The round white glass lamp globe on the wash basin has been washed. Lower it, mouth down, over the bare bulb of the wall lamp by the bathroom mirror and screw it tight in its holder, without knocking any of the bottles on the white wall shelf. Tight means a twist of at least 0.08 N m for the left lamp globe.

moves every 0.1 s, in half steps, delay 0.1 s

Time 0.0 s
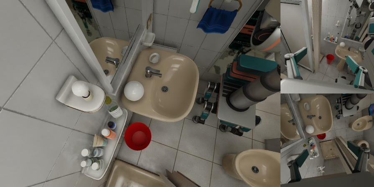C566 R540543309500600500594500467144e600524347 L721583242405531499502508600144e800645249

hold
R496510504496494498500
R488526507490486498500e517490515
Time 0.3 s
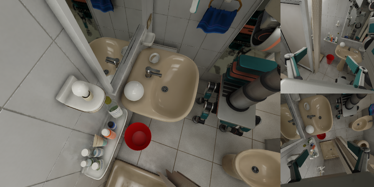C566 R540543309500600500595500468144e600524347 L721583242405531499502508600144e799645249

R477546513484476497500e527484521
R469560517478468497500e531482523
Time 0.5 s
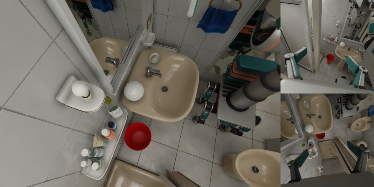C566 R539547310501600496596498474144e602523349 L721583242405531499502508600144e799645249

R463570516472464499500e527484523
R459576518470462501500e523488521
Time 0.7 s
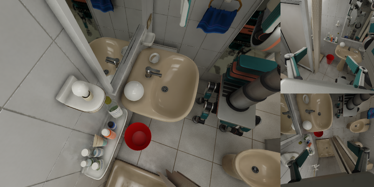C566 R536553311503599489599495484144e604521350 L721583242405531499502508600144e799645249

R457578520470462505500e517492517
R457580522470462509500e511494513
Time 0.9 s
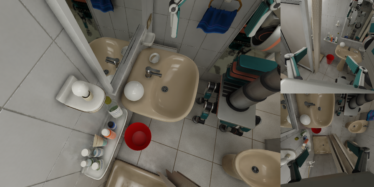C566 R532559313505598481600494496144e605521352 L721583242405531499502508600144e799645249

R457580524472462511500e506496508
R455584526471462515500e498500504
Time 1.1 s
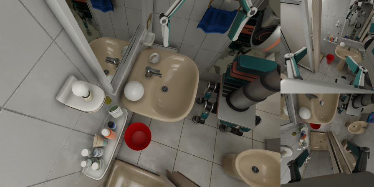C566 R529566315505596473600497508144e605521353 L721583242405531499502508600144e799645249

R453588528473462517500e492504498
R451592530473464521500e486508489
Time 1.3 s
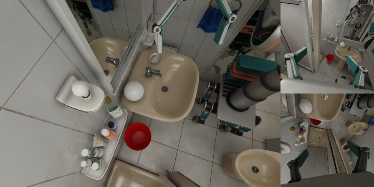C566 R525573317504594466598502519144e604521353 L721583242405531499502508600144e799645249

R449596532475466523500e481512479
R448600534477466527500e473516473
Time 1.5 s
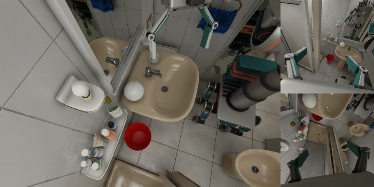C566 R521581319503591459595510529144e603522352 L721583242405531499502508600144e799645249

R448604534481468531500e467520467
R446608536482470535500e462526462
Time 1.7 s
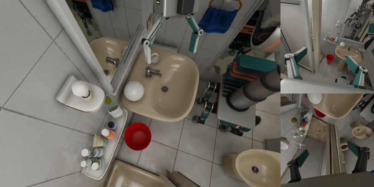C566 R516590322500588453591520538144e600523350 L721583242405531499502508600144e799645249

R448612538484472537500e458532458
R448614540488474540500e453530472
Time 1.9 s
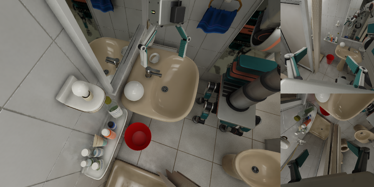C566 R512599325495586449584531544144e596526347 L721583242405531499502508600144e799645249

R450618540492474542500e451530480
R452618540496476544500e450530490
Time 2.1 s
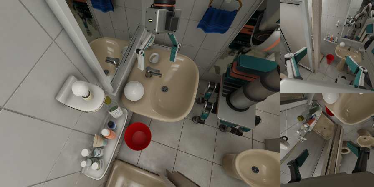C566 R507609328490583445577542549144e592528345 L721583242405531499502508600144e799645249

R456620540500478546500e452526504
R458618540504480546500e453522520
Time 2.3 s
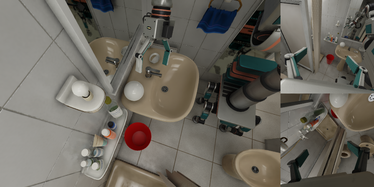C566 R503619332483581443567552554144e587531345 L721583242405531499502508600144e799645249

R464616539508482546500e453520526
R468614537512484545500e452528510
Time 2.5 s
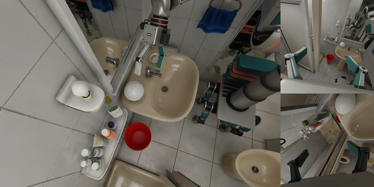C566 R500629335476579443556559558144e583533348 L721583242405531499502508600144e799645249

R472612537516484545500e452532506
R476608535518484545500e451532512
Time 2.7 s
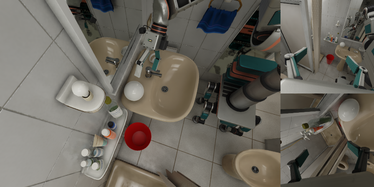C566 R497638338468577445546563563144e579535348 L721583242405531499502508600144e800645249

R478604535520484543500e451532524
R484600535522486543500
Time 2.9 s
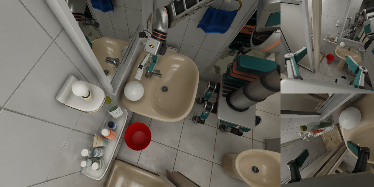C566 R495647341461576447534565568144e574538350 L721583242405531499502508600144e799645249

R489596534524486541500
R493592532526486541500
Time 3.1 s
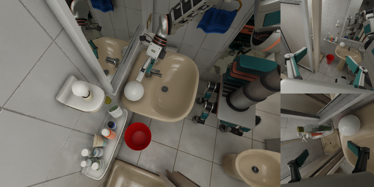C566 R494656344455574450523564573144e570541352 L721583242405531499502508600144e799645249

R495588530528486539500
R499586530530486537500
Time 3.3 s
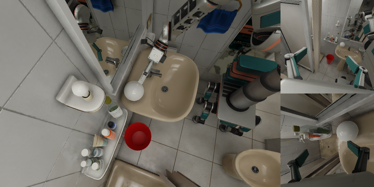C566 R494663346448572453513560579144e566545352 L721583242405531499502508600144e800645249

R501582530532486537500e456570464
R503580528533486535500e458576460
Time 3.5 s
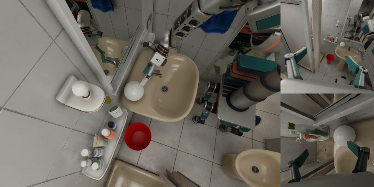C566 R494670349443570457503554584144e562551349 L721583242405531499502508600144e799645249

R507576528535486536500e460580456
R511574526535486534500e464586450
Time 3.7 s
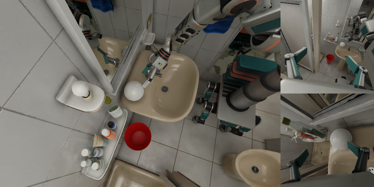C566 R494677351437568461495546589144e559558345 L721583242405531499502508600144e799645249

R513570525537488534500e470590447
R515566525539488532500e481606425
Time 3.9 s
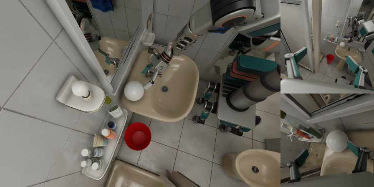C566 R495683353432565466487535593144e556565341 L721583242405531499502508600144e800645249

R519564525539488530500e496624398
R521562523541486528500e515646379
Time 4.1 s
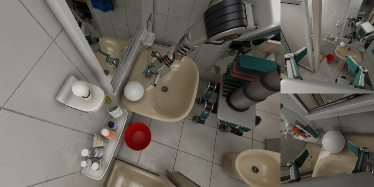C566 R496688355428563470481523595144e555574333 L721583242405531499502508600144e800645249

R521558519537488526500e531652379
R519548515531490519500e540634398
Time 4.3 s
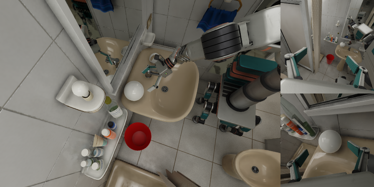C566 R498693357424560474476511596144e557587323 L721583242405531499502508600144e800645249

R516532509521494513500e537600430
R510518504
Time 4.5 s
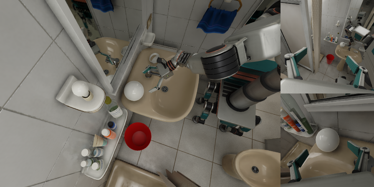C566 R499696358422558477473502596144e560597316 L721583242405531499502508600144e799645249

hold
R502502500502500502500
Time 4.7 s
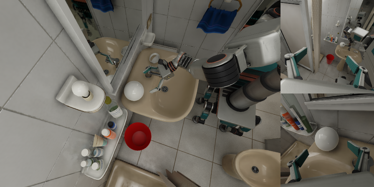C566 R500697358421558478473500596144e562600314 L721583242405531499502508600144e800645249

R500500500
hold
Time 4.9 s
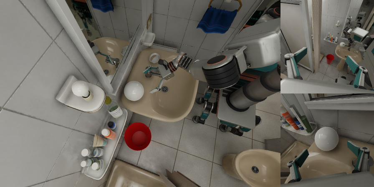C566 R500697358421557478473500596144e562600314 L721583242405531499502508600144e800645249

R494504498
R468522491e511538486
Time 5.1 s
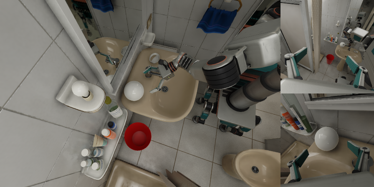C566 R500698358421557478473500596144e562600314 L721583242405531499502508600144e800645249

R439544481e523574471
R417562472e533606467
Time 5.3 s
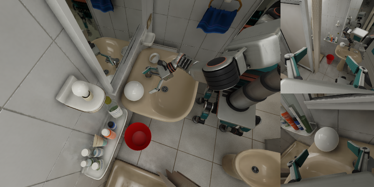C566 R496700357421557478473500596144e563605312 L721583242405531499502508600144e800645249

R411570470e535616475
R415566472e518590495
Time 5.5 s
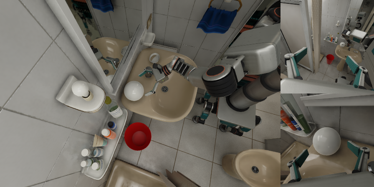C566 R488706354421557478473500596144e566615310 L721583242405531499502508600144e799645249

R425558475
R439546481
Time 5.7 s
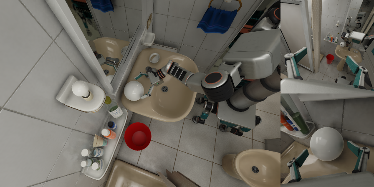C566 R481711352421557477473500596144e567621310 L721583242405531499502508600144e800645249

R453534486
R468522491
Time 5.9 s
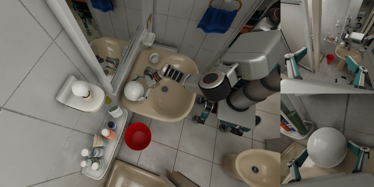C566 R477715351421557478473500596144e565623312 L721583242405531499502508600144e800645249

R480514495
hold
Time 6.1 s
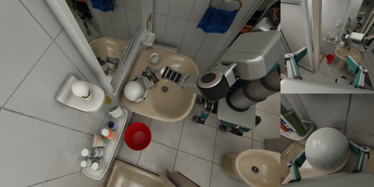C566 R475716350421557478473500596144e565624313 L721583242405531499502508600144e800645249

R496504500
hold
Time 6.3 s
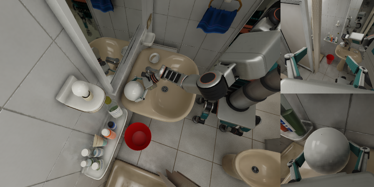C566 R475717350421557478473500596144e565624313 L721583242405531499502508600144e800645249

R498500500500500500460
R500500500500500500460
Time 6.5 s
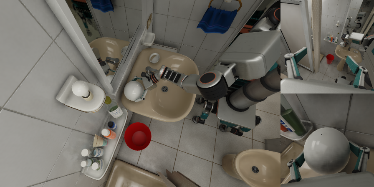C566 R474717350421557478473500596144e565624313 L721583242405531499502508600144e800645249

R500500500500500500460
R500500500500500500460
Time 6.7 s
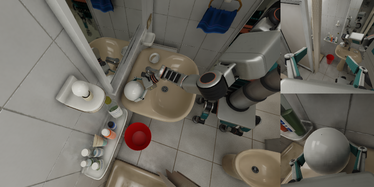C566 R474717350421557478473500596133e565624313 L721583242405531499502508600144e800645249

R500500500500500500490
R500500500500500500490
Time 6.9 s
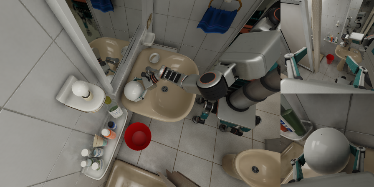C566 R474717350421557478473500596132e565624313 L721583242405531499502508600144e800645249

R500500500500500500490
hold
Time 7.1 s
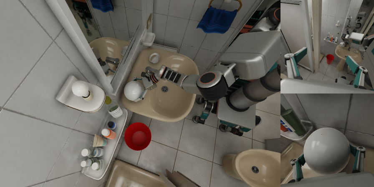C566 R474717350421557478473500596132e565624313 L721583242405531499502508600144e800645249

hold
hold
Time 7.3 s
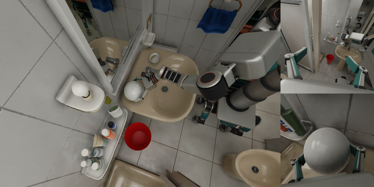C566 R474717350421557478473500596132e565624313 L721583242405531499502508600144e800645249

hold
Re504504496
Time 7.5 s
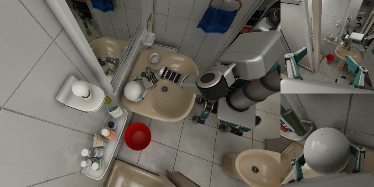C566 R474717350421557478473500596132e565624313 L721583242405531499502508600144e800645249

Re519528489
Re533546481
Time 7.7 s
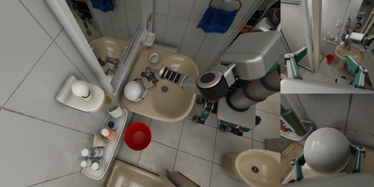C566 R474717350421557478473500596132e566626312 L721583242405531499502508600144e800645249

Re545562478
R500498500e549566480
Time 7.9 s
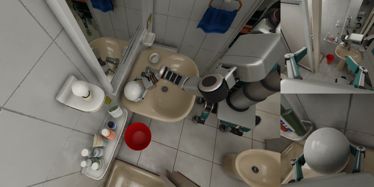C566 R474717350421557478473500596132e569630311 L721583242405531499502508600144e800645249

R500480500e545554482
R502458498500498500500e533524481
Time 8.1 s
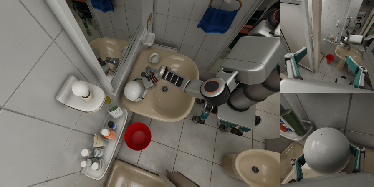C566 R474716350421558478473500596132e573636309 L721583242405531499502508600144e800645249

R504426496500496500500e521488477
R510402494500494500500e511462474
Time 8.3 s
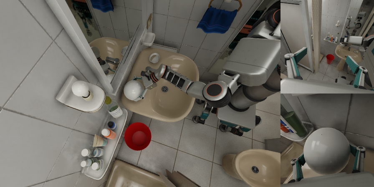C566 R475711350422558477472500596132e575636307 L721583242405531499502508600144e800645249

R523386487498490500500e511444468
R537376482498488502500e517444467
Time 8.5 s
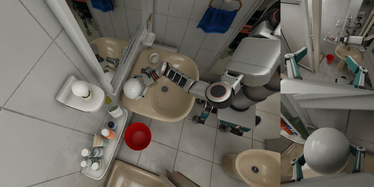C566 R476702349422558476470500595132e576631305 L721583242405531499502508600144e800645249

R547374474500484502500e526444463
R551372468500484500500e530442463
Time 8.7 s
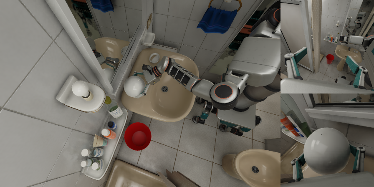C566 R480691347423557472466500594132e578627301 L721583242405531499502508600144e800645249

R548370462500484500500e532436463
R540370460498484500500e525426469
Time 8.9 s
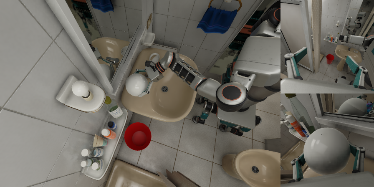C566 R484681344424558469462500593132e581621298 L721583242405531499502508600144e800645249

R530368459498484500500e521424475
R520366461498486500500e517418481
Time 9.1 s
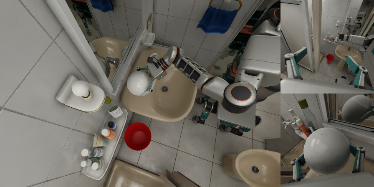C566 R487670341426557466458500591132e583615296 L721583242405531499502508600144e800645249

R512364462500486500500e517414485
R506362462500488500500e514406493
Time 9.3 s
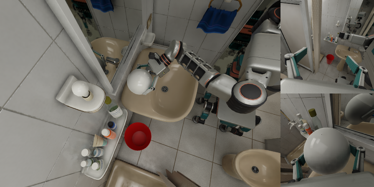C566 R488659338427558463455500589132e585608294 L721583242405531499502508600144e800645249

R502362464500488500500e514406497
R498362464498488500500e514406501
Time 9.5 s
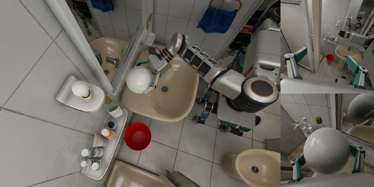C566 R488647334428558461452500588132e586600294 L721583242405531499502508600144e800645249

R494362464498488500500e514408505
R491362466500490500500e516414507
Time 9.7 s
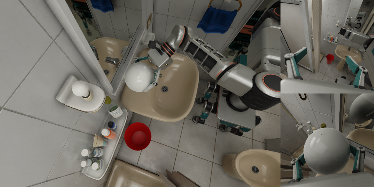C566 R488636331430558458449500586132e587593294 L721583242405531499502508600144e800645249

R489362466500492502500e518416511
R489362466500492502500
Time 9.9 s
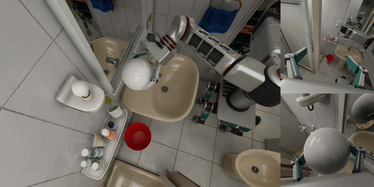C566 R487624328431558456447500585132e589586295 L721583242405531499502508600144e800645249

R487362465
R485364465500494500500
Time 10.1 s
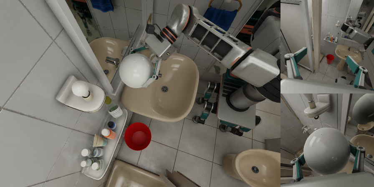C566 R486613326432558455445500583132e590579296 L721583242405531499502508600144e800645249

R485382469
R487404475
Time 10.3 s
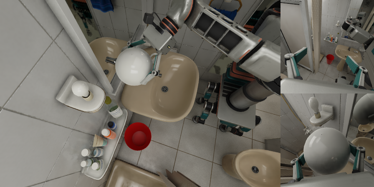C566 R485602323433558454444500583132e591575297 L721583242405531499502508600144e800645249

R493438484
R496468492
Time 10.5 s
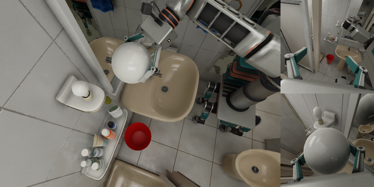C566 R484596321433558454444500583132e592572298 L721583242405531499502508600144e800645249

hold
hold
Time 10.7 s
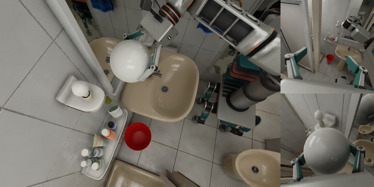C566 R484595321433558454444500583132e592572298 L721583242405531499502508600144e800645249

hold
R496476494500498502500
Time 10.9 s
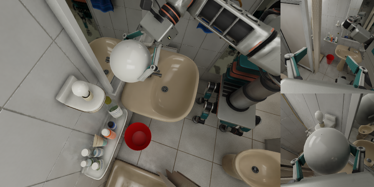C566 R484594321433558454444500583132e592572298 L721583242405531499502508600144e800645249

R493452486500496500500
R485418473500496500500
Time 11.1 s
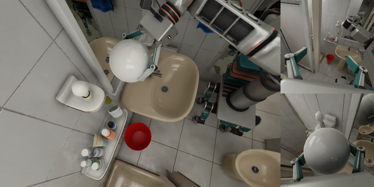C566 R483591320433557453443500582132e592571299 L721583242405531499502508600144e800645249

R478394463500496500500
R466380454
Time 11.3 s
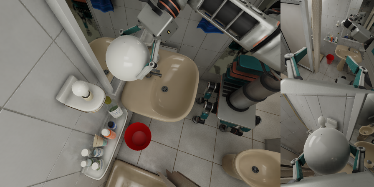C566 R481583317434558452442500581132e591568300 L721583242405531499502508600144e800645249

R456378448
R441392439
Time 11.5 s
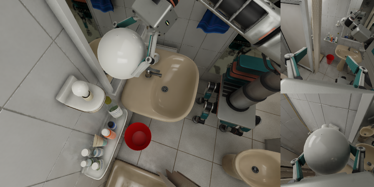C566 R478573313434558452441500581132e589565303 L721583242405531499502508600144e800645249

R427406433
R411430426
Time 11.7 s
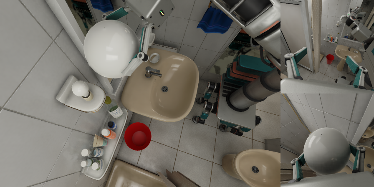C566 R472565307435559453441500581132e584563307 L721583242405531499502508600144e800645249

R401450426
R399472434
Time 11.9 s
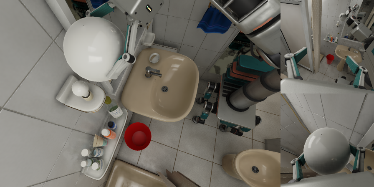C566 R464560301435559453441500581132e578563313 L721583242405531499502508600144e800645249

R406488444496502504500
R424496461496504504500
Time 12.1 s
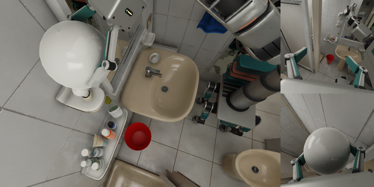C566 R456558296434559453442500581132e571563319 L721583242405531499502508600144e800645249

R441500473496506504500
R465500484
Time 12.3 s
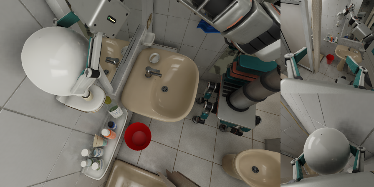C566 R451559293433559454443500582132e567564324 L721583242405531499502508600144e800645249

R482500493
hold
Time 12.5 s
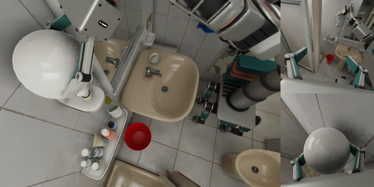C566 R449559292433558454444500583132e565564325 L721583242405531499502508600144e800645249

hold
hold
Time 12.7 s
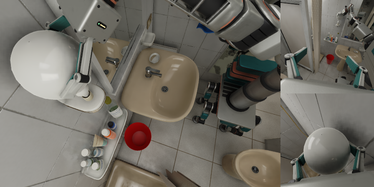C566 R448559292432557454444500583132e565564325 L721583242405531499502508600144e800645249

R500522502500494502500
R500548502502488504500
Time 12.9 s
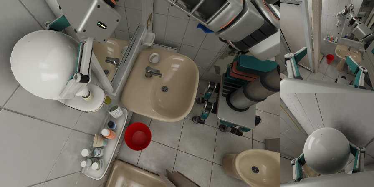C566 R448559292432557453443500582132e565565325 L721583242405531499502508600144e800645249

R500578500502484504500
R502594498502484502500
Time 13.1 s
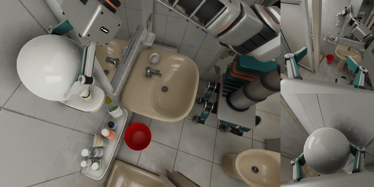C566 R448565293434556451440499580132e566568321 L721583242405531499502508600144e800645249

R502594498500484500500
R502584500500484498500
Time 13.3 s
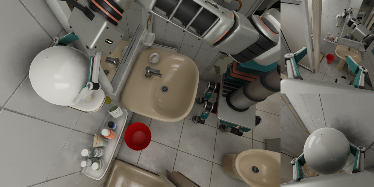C566 R448573292436556448436498577132e567572318 L721583242405531499502508600144e800645249

R502564500
R502546502
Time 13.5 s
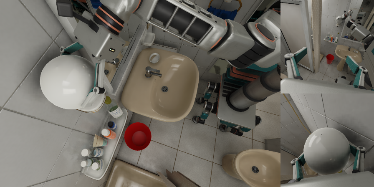C566 R448580292438556445433499574132e566574317 L721583242405531499502508600144e800645249

R502530500
R502520500
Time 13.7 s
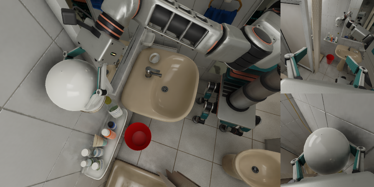C566 R448583292439556444432499574132e567575316 L721583242405531499502508600144e800645249

R502512500
hold
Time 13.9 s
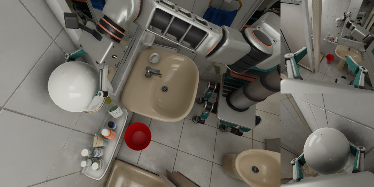C566 R449583292439556444432499574132e567576316 L721583242405531499502508600144e800645249

hold
hold
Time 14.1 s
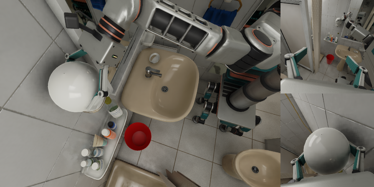C566 R449583292439556444432499574132e567576315 L721583242405531499502508600144e800645249

R498502502502516500500
R498500504502532500500e532514461
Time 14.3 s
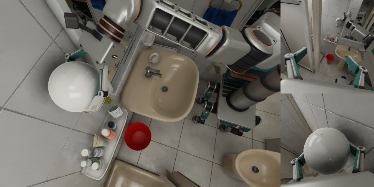C566 R449583292438556445433499575132e567576315 L721583242405531499502508600144e800645249

R498500504502544500500
R498500504502548500500
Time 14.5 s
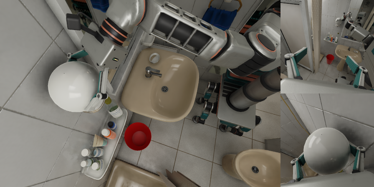C566 R448583292432556454443499582132e570578311 L721583242405531499502508600144e800645249

R498500506502550500500
R498500506502550500500
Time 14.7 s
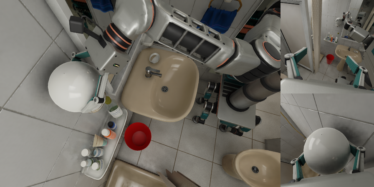C566 R448583293426556464456499590132e573581307 L721583242405531499502508600144e800645249

R498500506502550500500
R500500506502548500500
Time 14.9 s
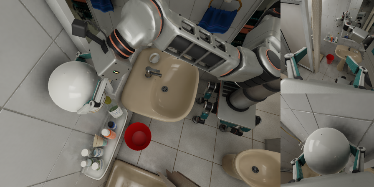C566 R448583293421556475470499595132e575584304 L721583242405531499502508600144e800645249

R500500506502548500500
R500500506502548500500
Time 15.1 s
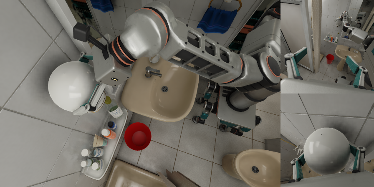C566 R448584293419557487483499599132e576587303 L721583242405531499502508600144e800645249

R500500506502548500500
R500500506502548500500
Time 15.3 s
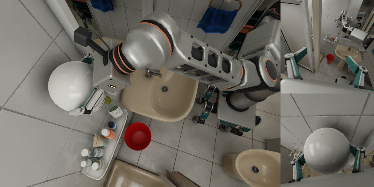C566 R448584294418557499498499600132e575589303 L721583242405531499502508600144e800645249

R500498504500548500500
R500496504502546500500
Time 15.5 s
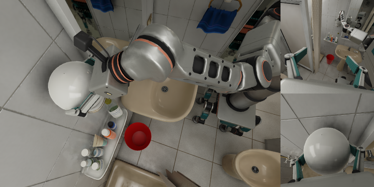C566 R448584294418557511513499599132e572589305 L721583242405531499502508600144e800645249

R500494504502532500500
hold
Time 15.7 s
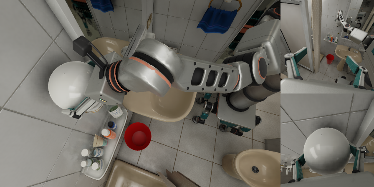C566 R448584294420557521525499597132e569587309 L721583242405531499502508600144e800645249

hold
hold
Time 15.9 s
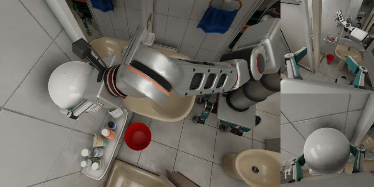C566 R448584294421557522527499596132e568586310 L721583242405531499502508600144e800645249

hold
hold
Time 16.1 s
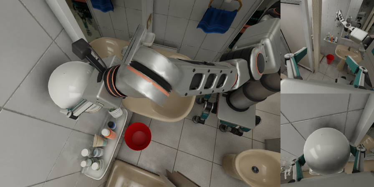C566 R448584294421557523527499596132e568586310 L721583242405531499502508600144e800645249

R500496502502500500511
hold
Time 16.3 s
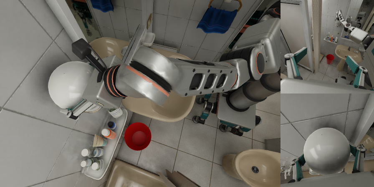C566 R448584294421557523527499596132e568586310 L721583242405531499502508600144e800645249

hold
R500500498500498500500
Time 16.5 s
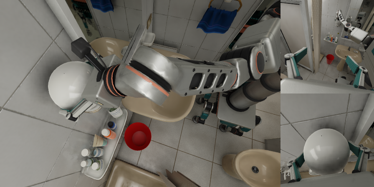C566 R448583295421556523527498596144e568585310 L721583242405531499502508600144e800645249

R500502494498490502500
R500504492498476504500
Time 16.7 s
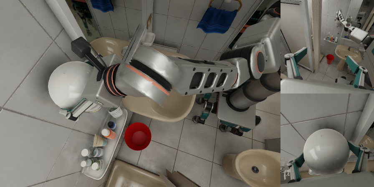C566 R448583295420556522525499597144e569586309 L721583242405531499502508600144e800645249

R500504494498464506500
R500502498500456508500
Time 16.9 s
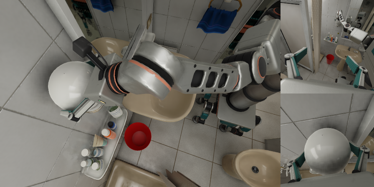C566 R448583294418555513516500599144e572589305 L721583242405531499502508600144e800645249

R500502500500452510500
R500502498500452510500
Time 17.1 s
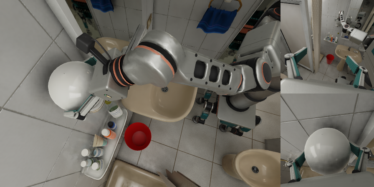C566 R448583293415553502502500600144e576591302 L721583242405531499502508600144e800645249

R500500498500452510500
R500498496500450510500
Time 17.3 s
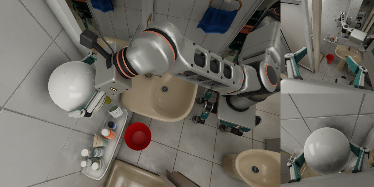C566 R448584293415551489488500599144e578590300 L721583242405531499502508600144e800645249

R500498496498450510500
R500498496498450508500
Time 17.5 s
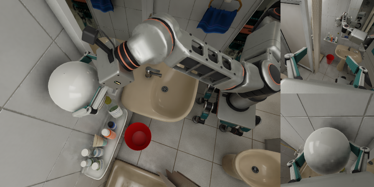C566 R448583293416549477473500596144e578589300 L721583242405531499502508600144e800645249

R502498498498450508500
R502498498496450508500
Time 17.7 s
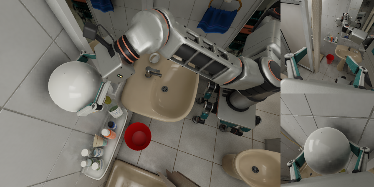C566 R448583293419547465460500592144e577586302 L721583242405531499502508600144e800645249

R502498498496454508500
R502498496496460506500
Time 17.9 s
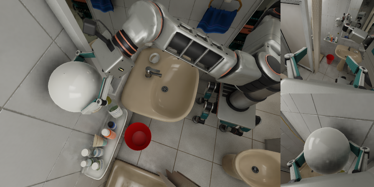C566 R448583292424544453448500585144e575584304 L721583242405531499502508600144e800645249

R502498496498470504500
R500498498498482502500
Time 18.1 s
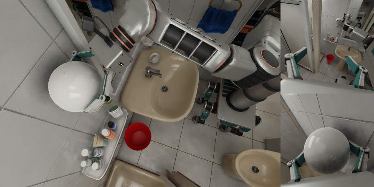C566 R448583292428543445440500580144e572583307 L721583242405531499502508600144e800645249

hold
R500502500500496500500
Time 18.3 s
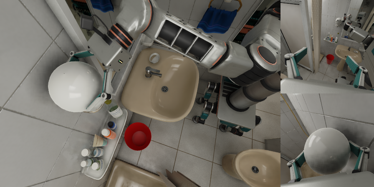C566 R448583292430543443437500578144e571582308 L721583242405531499502508600144e800645249

hold
hold
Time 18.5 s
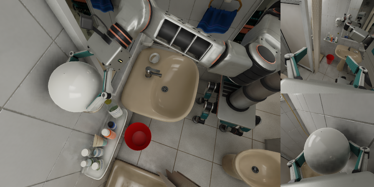C566 R448583292430543442436500577144e571582308 L721583242405531499502508600144e800645249

R500500500500500500475
hold
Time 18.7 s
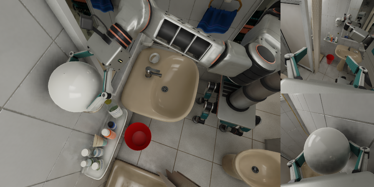C566 R448583292430543442436500577144e571582308 L721583242405531499502508600144e800645249

hold
hold
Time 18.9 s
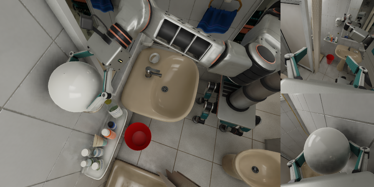C566 R448583292430543442436500577135e571582308 L721583242405531499502508600144e800645249

hold
hold
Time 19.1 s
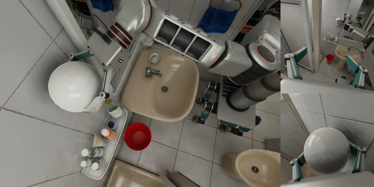C566 R448583292430543442436500577135e571582308 L721583242405531499502508600144e800645249

R500500500500508500500
R498500502500522500500
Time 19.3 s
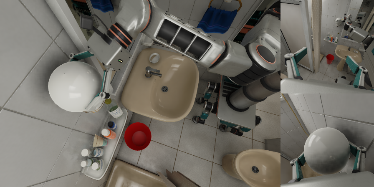C566 R448583292430543443437500578135e571582308 L721583242405531499502508600144e800645249

R498500502500536500500
R498500502500544500500
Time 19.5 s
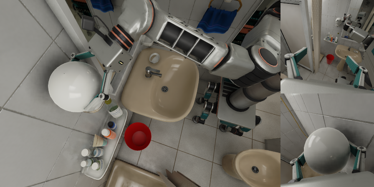C566 R448583292425543450445500583135e574584305 L721583242405531499502508600144e800645249

R498502504500546500500
R498502504500546500500
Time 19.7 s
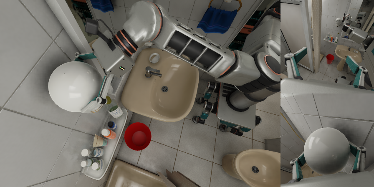C566 R448583293419543461456500590135e578587301 L721583242405531499502508600144e800645249

R498502504500546500500
R498502504500548500500
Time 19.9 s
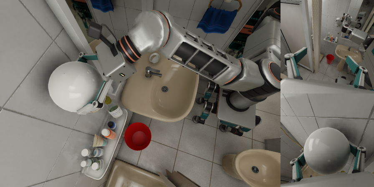C566 R448583293414543472469500595135e580590299 L721583242405531499502508600144e800645249

R498502504500546500500
R500502504500546500500
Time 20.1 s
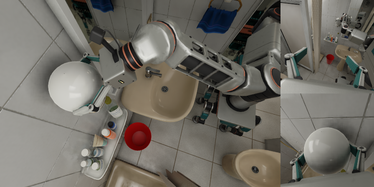C566 R448583293411543485483500599135e582593297 L721583242405531499502508600144e800645249

R500502504500546500500
R500502504500546500500
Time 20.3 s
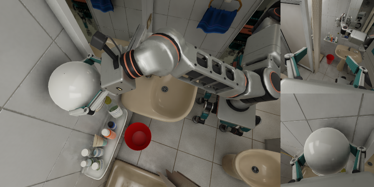C566 R448583294410543497497500600135e581595297 L721583242405531499502508600144e800645249

R500500504500546500500
R500500504500546500500
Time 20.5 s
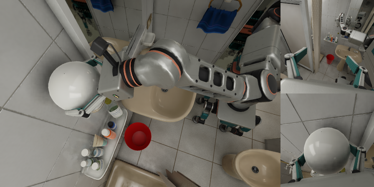C566 R448583294410543510511500599135e579597298 L721583242405531499502508600144e800645249

R500500502500546500500
R500500502500546500500
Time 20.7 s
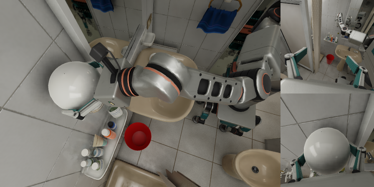C566 R448583294412543522525500597135e576597301 L721583242405531499502508600144e800645249

R500500502500536500500
R500500502500522500500
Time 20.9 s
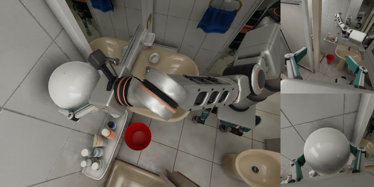C566 R448583295416543533537500593135e571593305 L721583242405531499502508600144e800645249

hold
hold
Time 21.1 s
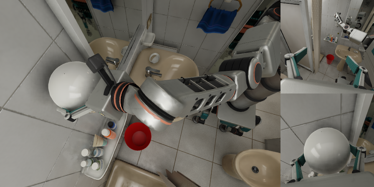C566 R448583295417543536540500592135e570591307 L721583242405531499502508600144e800645249

hold
hold
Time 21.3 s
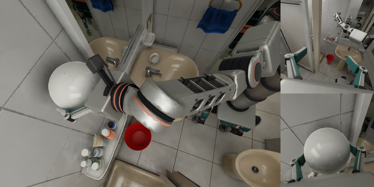C566 R448583295417542537540500591135e570591307 L721583242405531499502508600144e800645249

R500500500500500500510
hold
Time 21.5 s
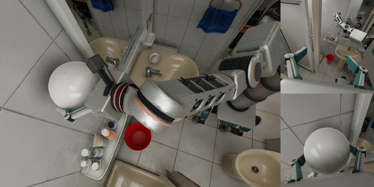C566 R448583295417542537540500591135e570591307 L721583242405531499502508600144e800645249

hold
hold
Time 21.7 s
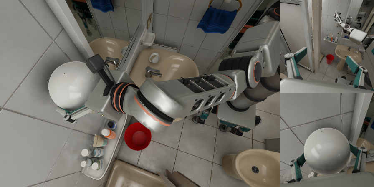C566 R448583295417542537540500591144e570591307 L721583242405531499502508600144e800645249

R500500500500498500500
R498500498500484500500
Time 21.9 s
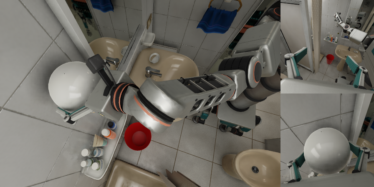C566 R448583295417542536540500592144e570591307 L721583242405531499502508600144e800645249

R498500496500468500500
R500502496500458500500
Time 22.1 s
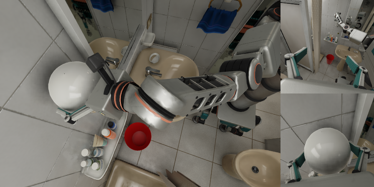C566 R448583294415543530533500594144e573594304 L721583242405531499502508600144e800645249

R502502498500452500500
R500502500500452502500
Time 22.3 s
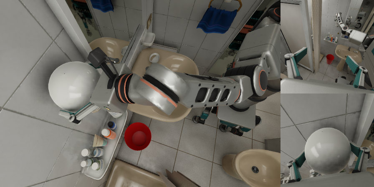C566 R448583294412543518520500598144e577596300 L721583242405531499502508600144e800645249

R500500500500450502500
R500500498500450502500
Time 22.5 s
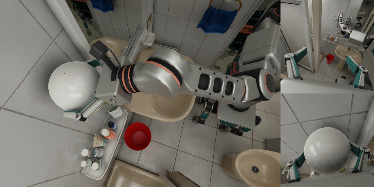C566 R448583294410543505505501600144e581596297 L721583242405531499502508600144e800645249

R500500496500450502500
R500500496500450500500e504452506
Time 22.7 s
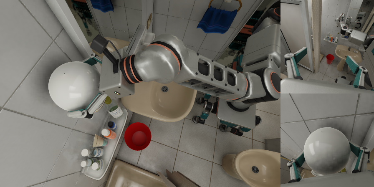C566 R448583293410542491491501600144e583593297 L721583242405531499502508600144e800645249

R500500496502450500500
R502498498500450500500
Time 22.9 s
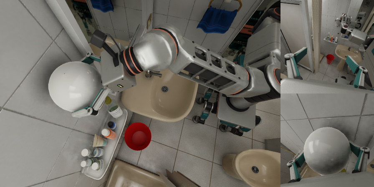C566 R448584293412543478476500597144e582589298 L721583242405531499502508600144e800645249

R502498496500448500500
R502498496500448502500
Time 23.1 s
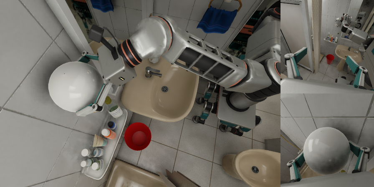C566 R448584293416543466463500593144e581585300 L721583242405531499502508600144e800645249

R502498496500450502500
R502498496500456500500
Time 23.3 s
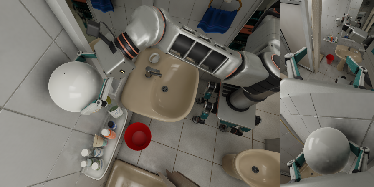C566 R448584292422542454449500586144e577582303 L721583242405531499502508600144e800645249

R502498498500466500500
R502500498500478500500
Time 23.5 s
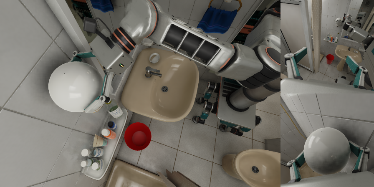C566 R448583292427542446440500580144e574580307 L721583242405531499502508600144e800645249

hold
hold
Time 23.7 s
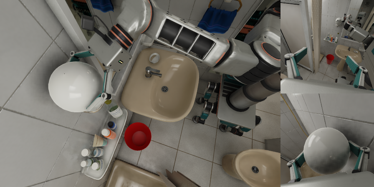C566 R448583292430542443437500577144e573579308 L721583242405531499502508600144e800645249

R500500500
hold
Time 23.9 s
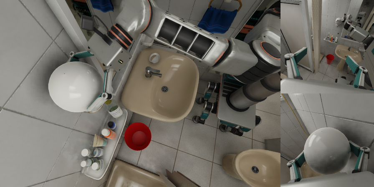C566 R449583292430542442436500577144e572579308 L721583242405531499502508600144e800645249

R500500502500500500475
hold
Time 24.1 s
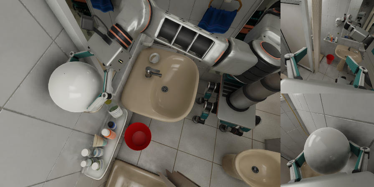C566 R448583292430542442436500577143e572579308 L721583242405531499502508600144e800645249

R500500500
hold
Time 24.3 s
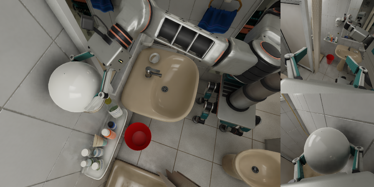C566 R449583292430542442436500577127e572579308 L721583242405531499502508600144e800645249

hold
R498500500500514500500
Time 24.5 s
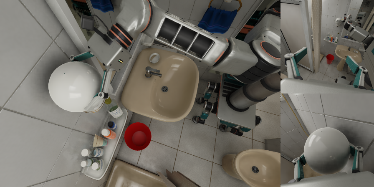C566 R449583292430542442436500577127e572579308 L721583242405531499502508600144e800645249

R498502502500528498500
R496502502500540498500
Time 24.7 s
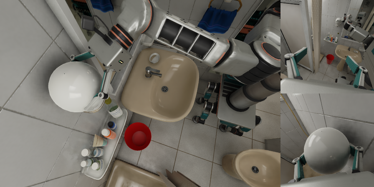C566 R448583292426542447442500581127e575581306 L721583242405531499502508600144e800645249

R496502504500546498500e544526458
R498502504500548500500
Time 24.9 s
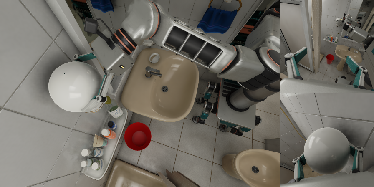C566 R448583292420543457453500588127e578583302 L721583242405531499502508600144e800645249

R498502504500548500500
R498502504500546500500
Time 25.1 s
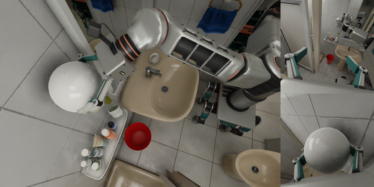C566 R448583293415543469466500594127e581586299 L721583242405531499502508600144e800645249

R498502504500546500500
R498502504500546500500
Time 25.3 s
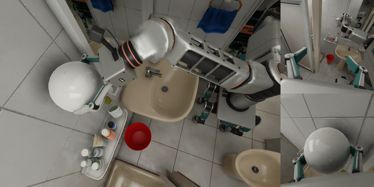C566 R448583293412543481479500598127e583589297 L721583242405531499502508600144e800645249

R498502504500546500500
R498502504500546502500
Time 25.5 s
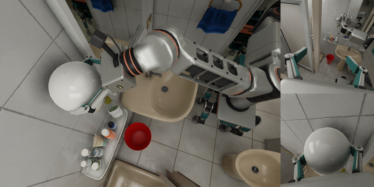C566 R448583293410543493493500600127e583592297 L721583242405531499502508600144e800645249

R498500504500546502500
R500500504500546502500
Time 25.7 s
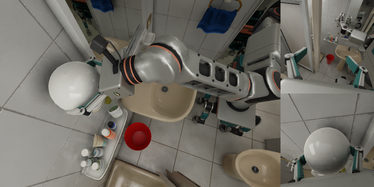C566 R448583294410543506507500600127e581594297 L721583242405531499502508600144e800645249

R500500504500546502500
R500500504500546502500
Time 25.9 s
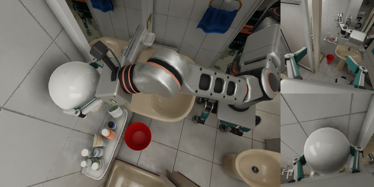C566 R448583294412543518520500598127e578595299 L721583242405531499502508600144e800645249

R500500504500544502500
R500500504500532502500
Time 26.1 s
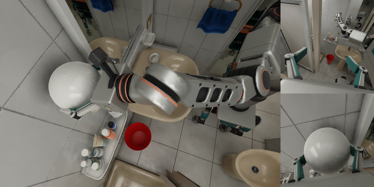C566 R448583294414543529532500595127e574594303 L721583242405531499502508600144e800645249

R500500502500520502500
hold
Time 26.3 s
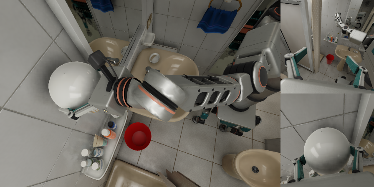C566 R448583294414542529532500595127e574594303 L721583242405531499502508600144e800645249

hold
hold
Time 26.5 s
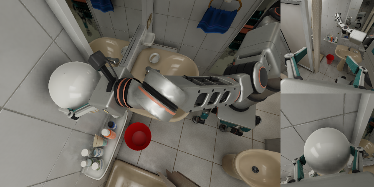C566 R448583294414542530532500595127e574594303 L721583242405531499502508600144e800645249

hold
R502500502500520500517
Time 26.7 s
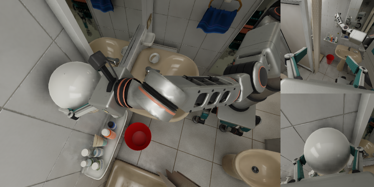C566 R448583294414542530532500595127e574594303 L721583242405531499502508600144e800645249

hold
hold
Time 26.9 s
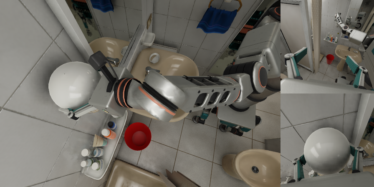C566 R448583294414542530533500594131e573594303 L721583242405531499502509600144e800645249

R502502502
hold
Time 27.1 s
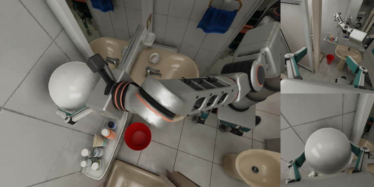C566 R448583294416542535539500592144e571592305 L721583242405531499502508600144e800645249

hold
R508498494
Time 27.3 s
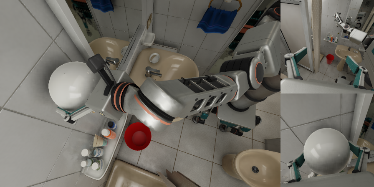C566 R448583295417542537540500592144e571591306 L721583242405531499502508600144e800645249

R521492487
R541480480
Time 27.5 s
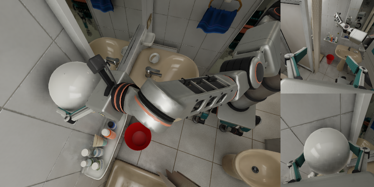C566 R449583294417542537540500591144e571591305 L721583242405531499502508600144e800645249

R563470473
R576462465
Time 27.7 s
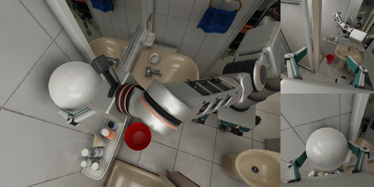C566 R454580292417542537540500591144e575592302 L721583242405531499502508600144e800645249

R584460462
R586458462
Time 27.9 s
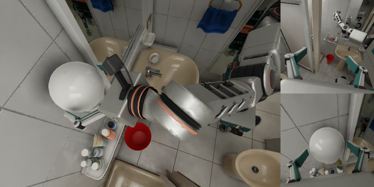C566 R460577289417542536540500592144e580592299 L721583242405531499502508600144e800645249

R588456462
R582458463
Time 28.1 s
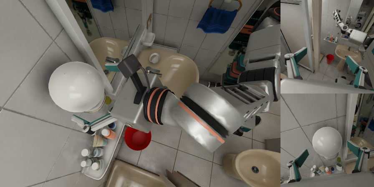C566 R468573286417542536540500592144e585592295 L721583242405531499502508600144e800645249

R571464469
R553474476
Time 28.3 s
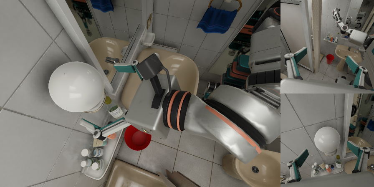C566 R474570283417542536540500592144e589591293 L721583242405531499502508600144e800645249

R531484487
hold
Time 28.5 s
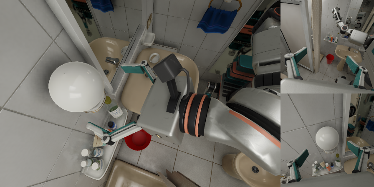C566 R478568282417542537540500591144e591590292 L721583242405531499502508600144e800645249

hold
hold
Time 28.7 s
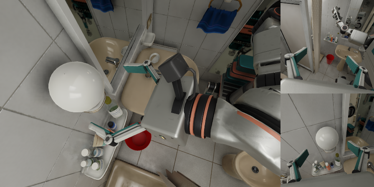C566 R478568281417542537540500591144e592590292 L721583242405531499502508600144e800645249

hold
R500500500
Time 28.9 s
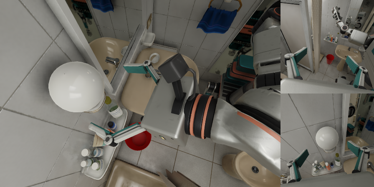C566 R478568281417542537541500591144e591590292 L721583242405531499502508600144e800645249

hold
hold
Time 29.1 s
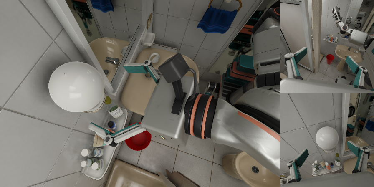C566 R478568281417542537541500591144e591590292 L721583242405531499502508600144e800645249

hold
hold
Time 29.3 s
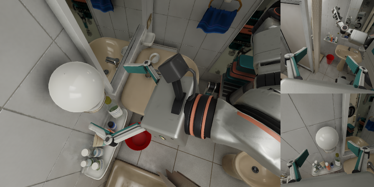C566 R478568281417542537541500591144e591590292 L721583242405531499502508600144e800645249

hold
hold
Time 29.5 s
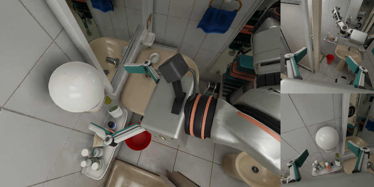C566 R478568281417542537541500591144e591590292 L721583242405531499502508600144e800645249

hold
hold
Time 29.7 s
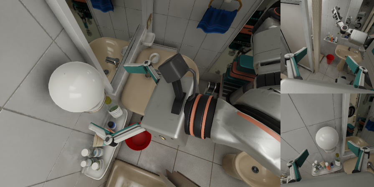C566 R478568281417542537541500591144e591590292 L721583242405531499502508600144e800645249

hold
hold
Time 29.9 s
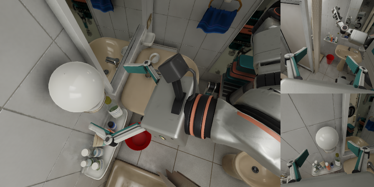C566 R478568281417542537541500591144e591590292 L721583242405531499502508600144e800645249

done
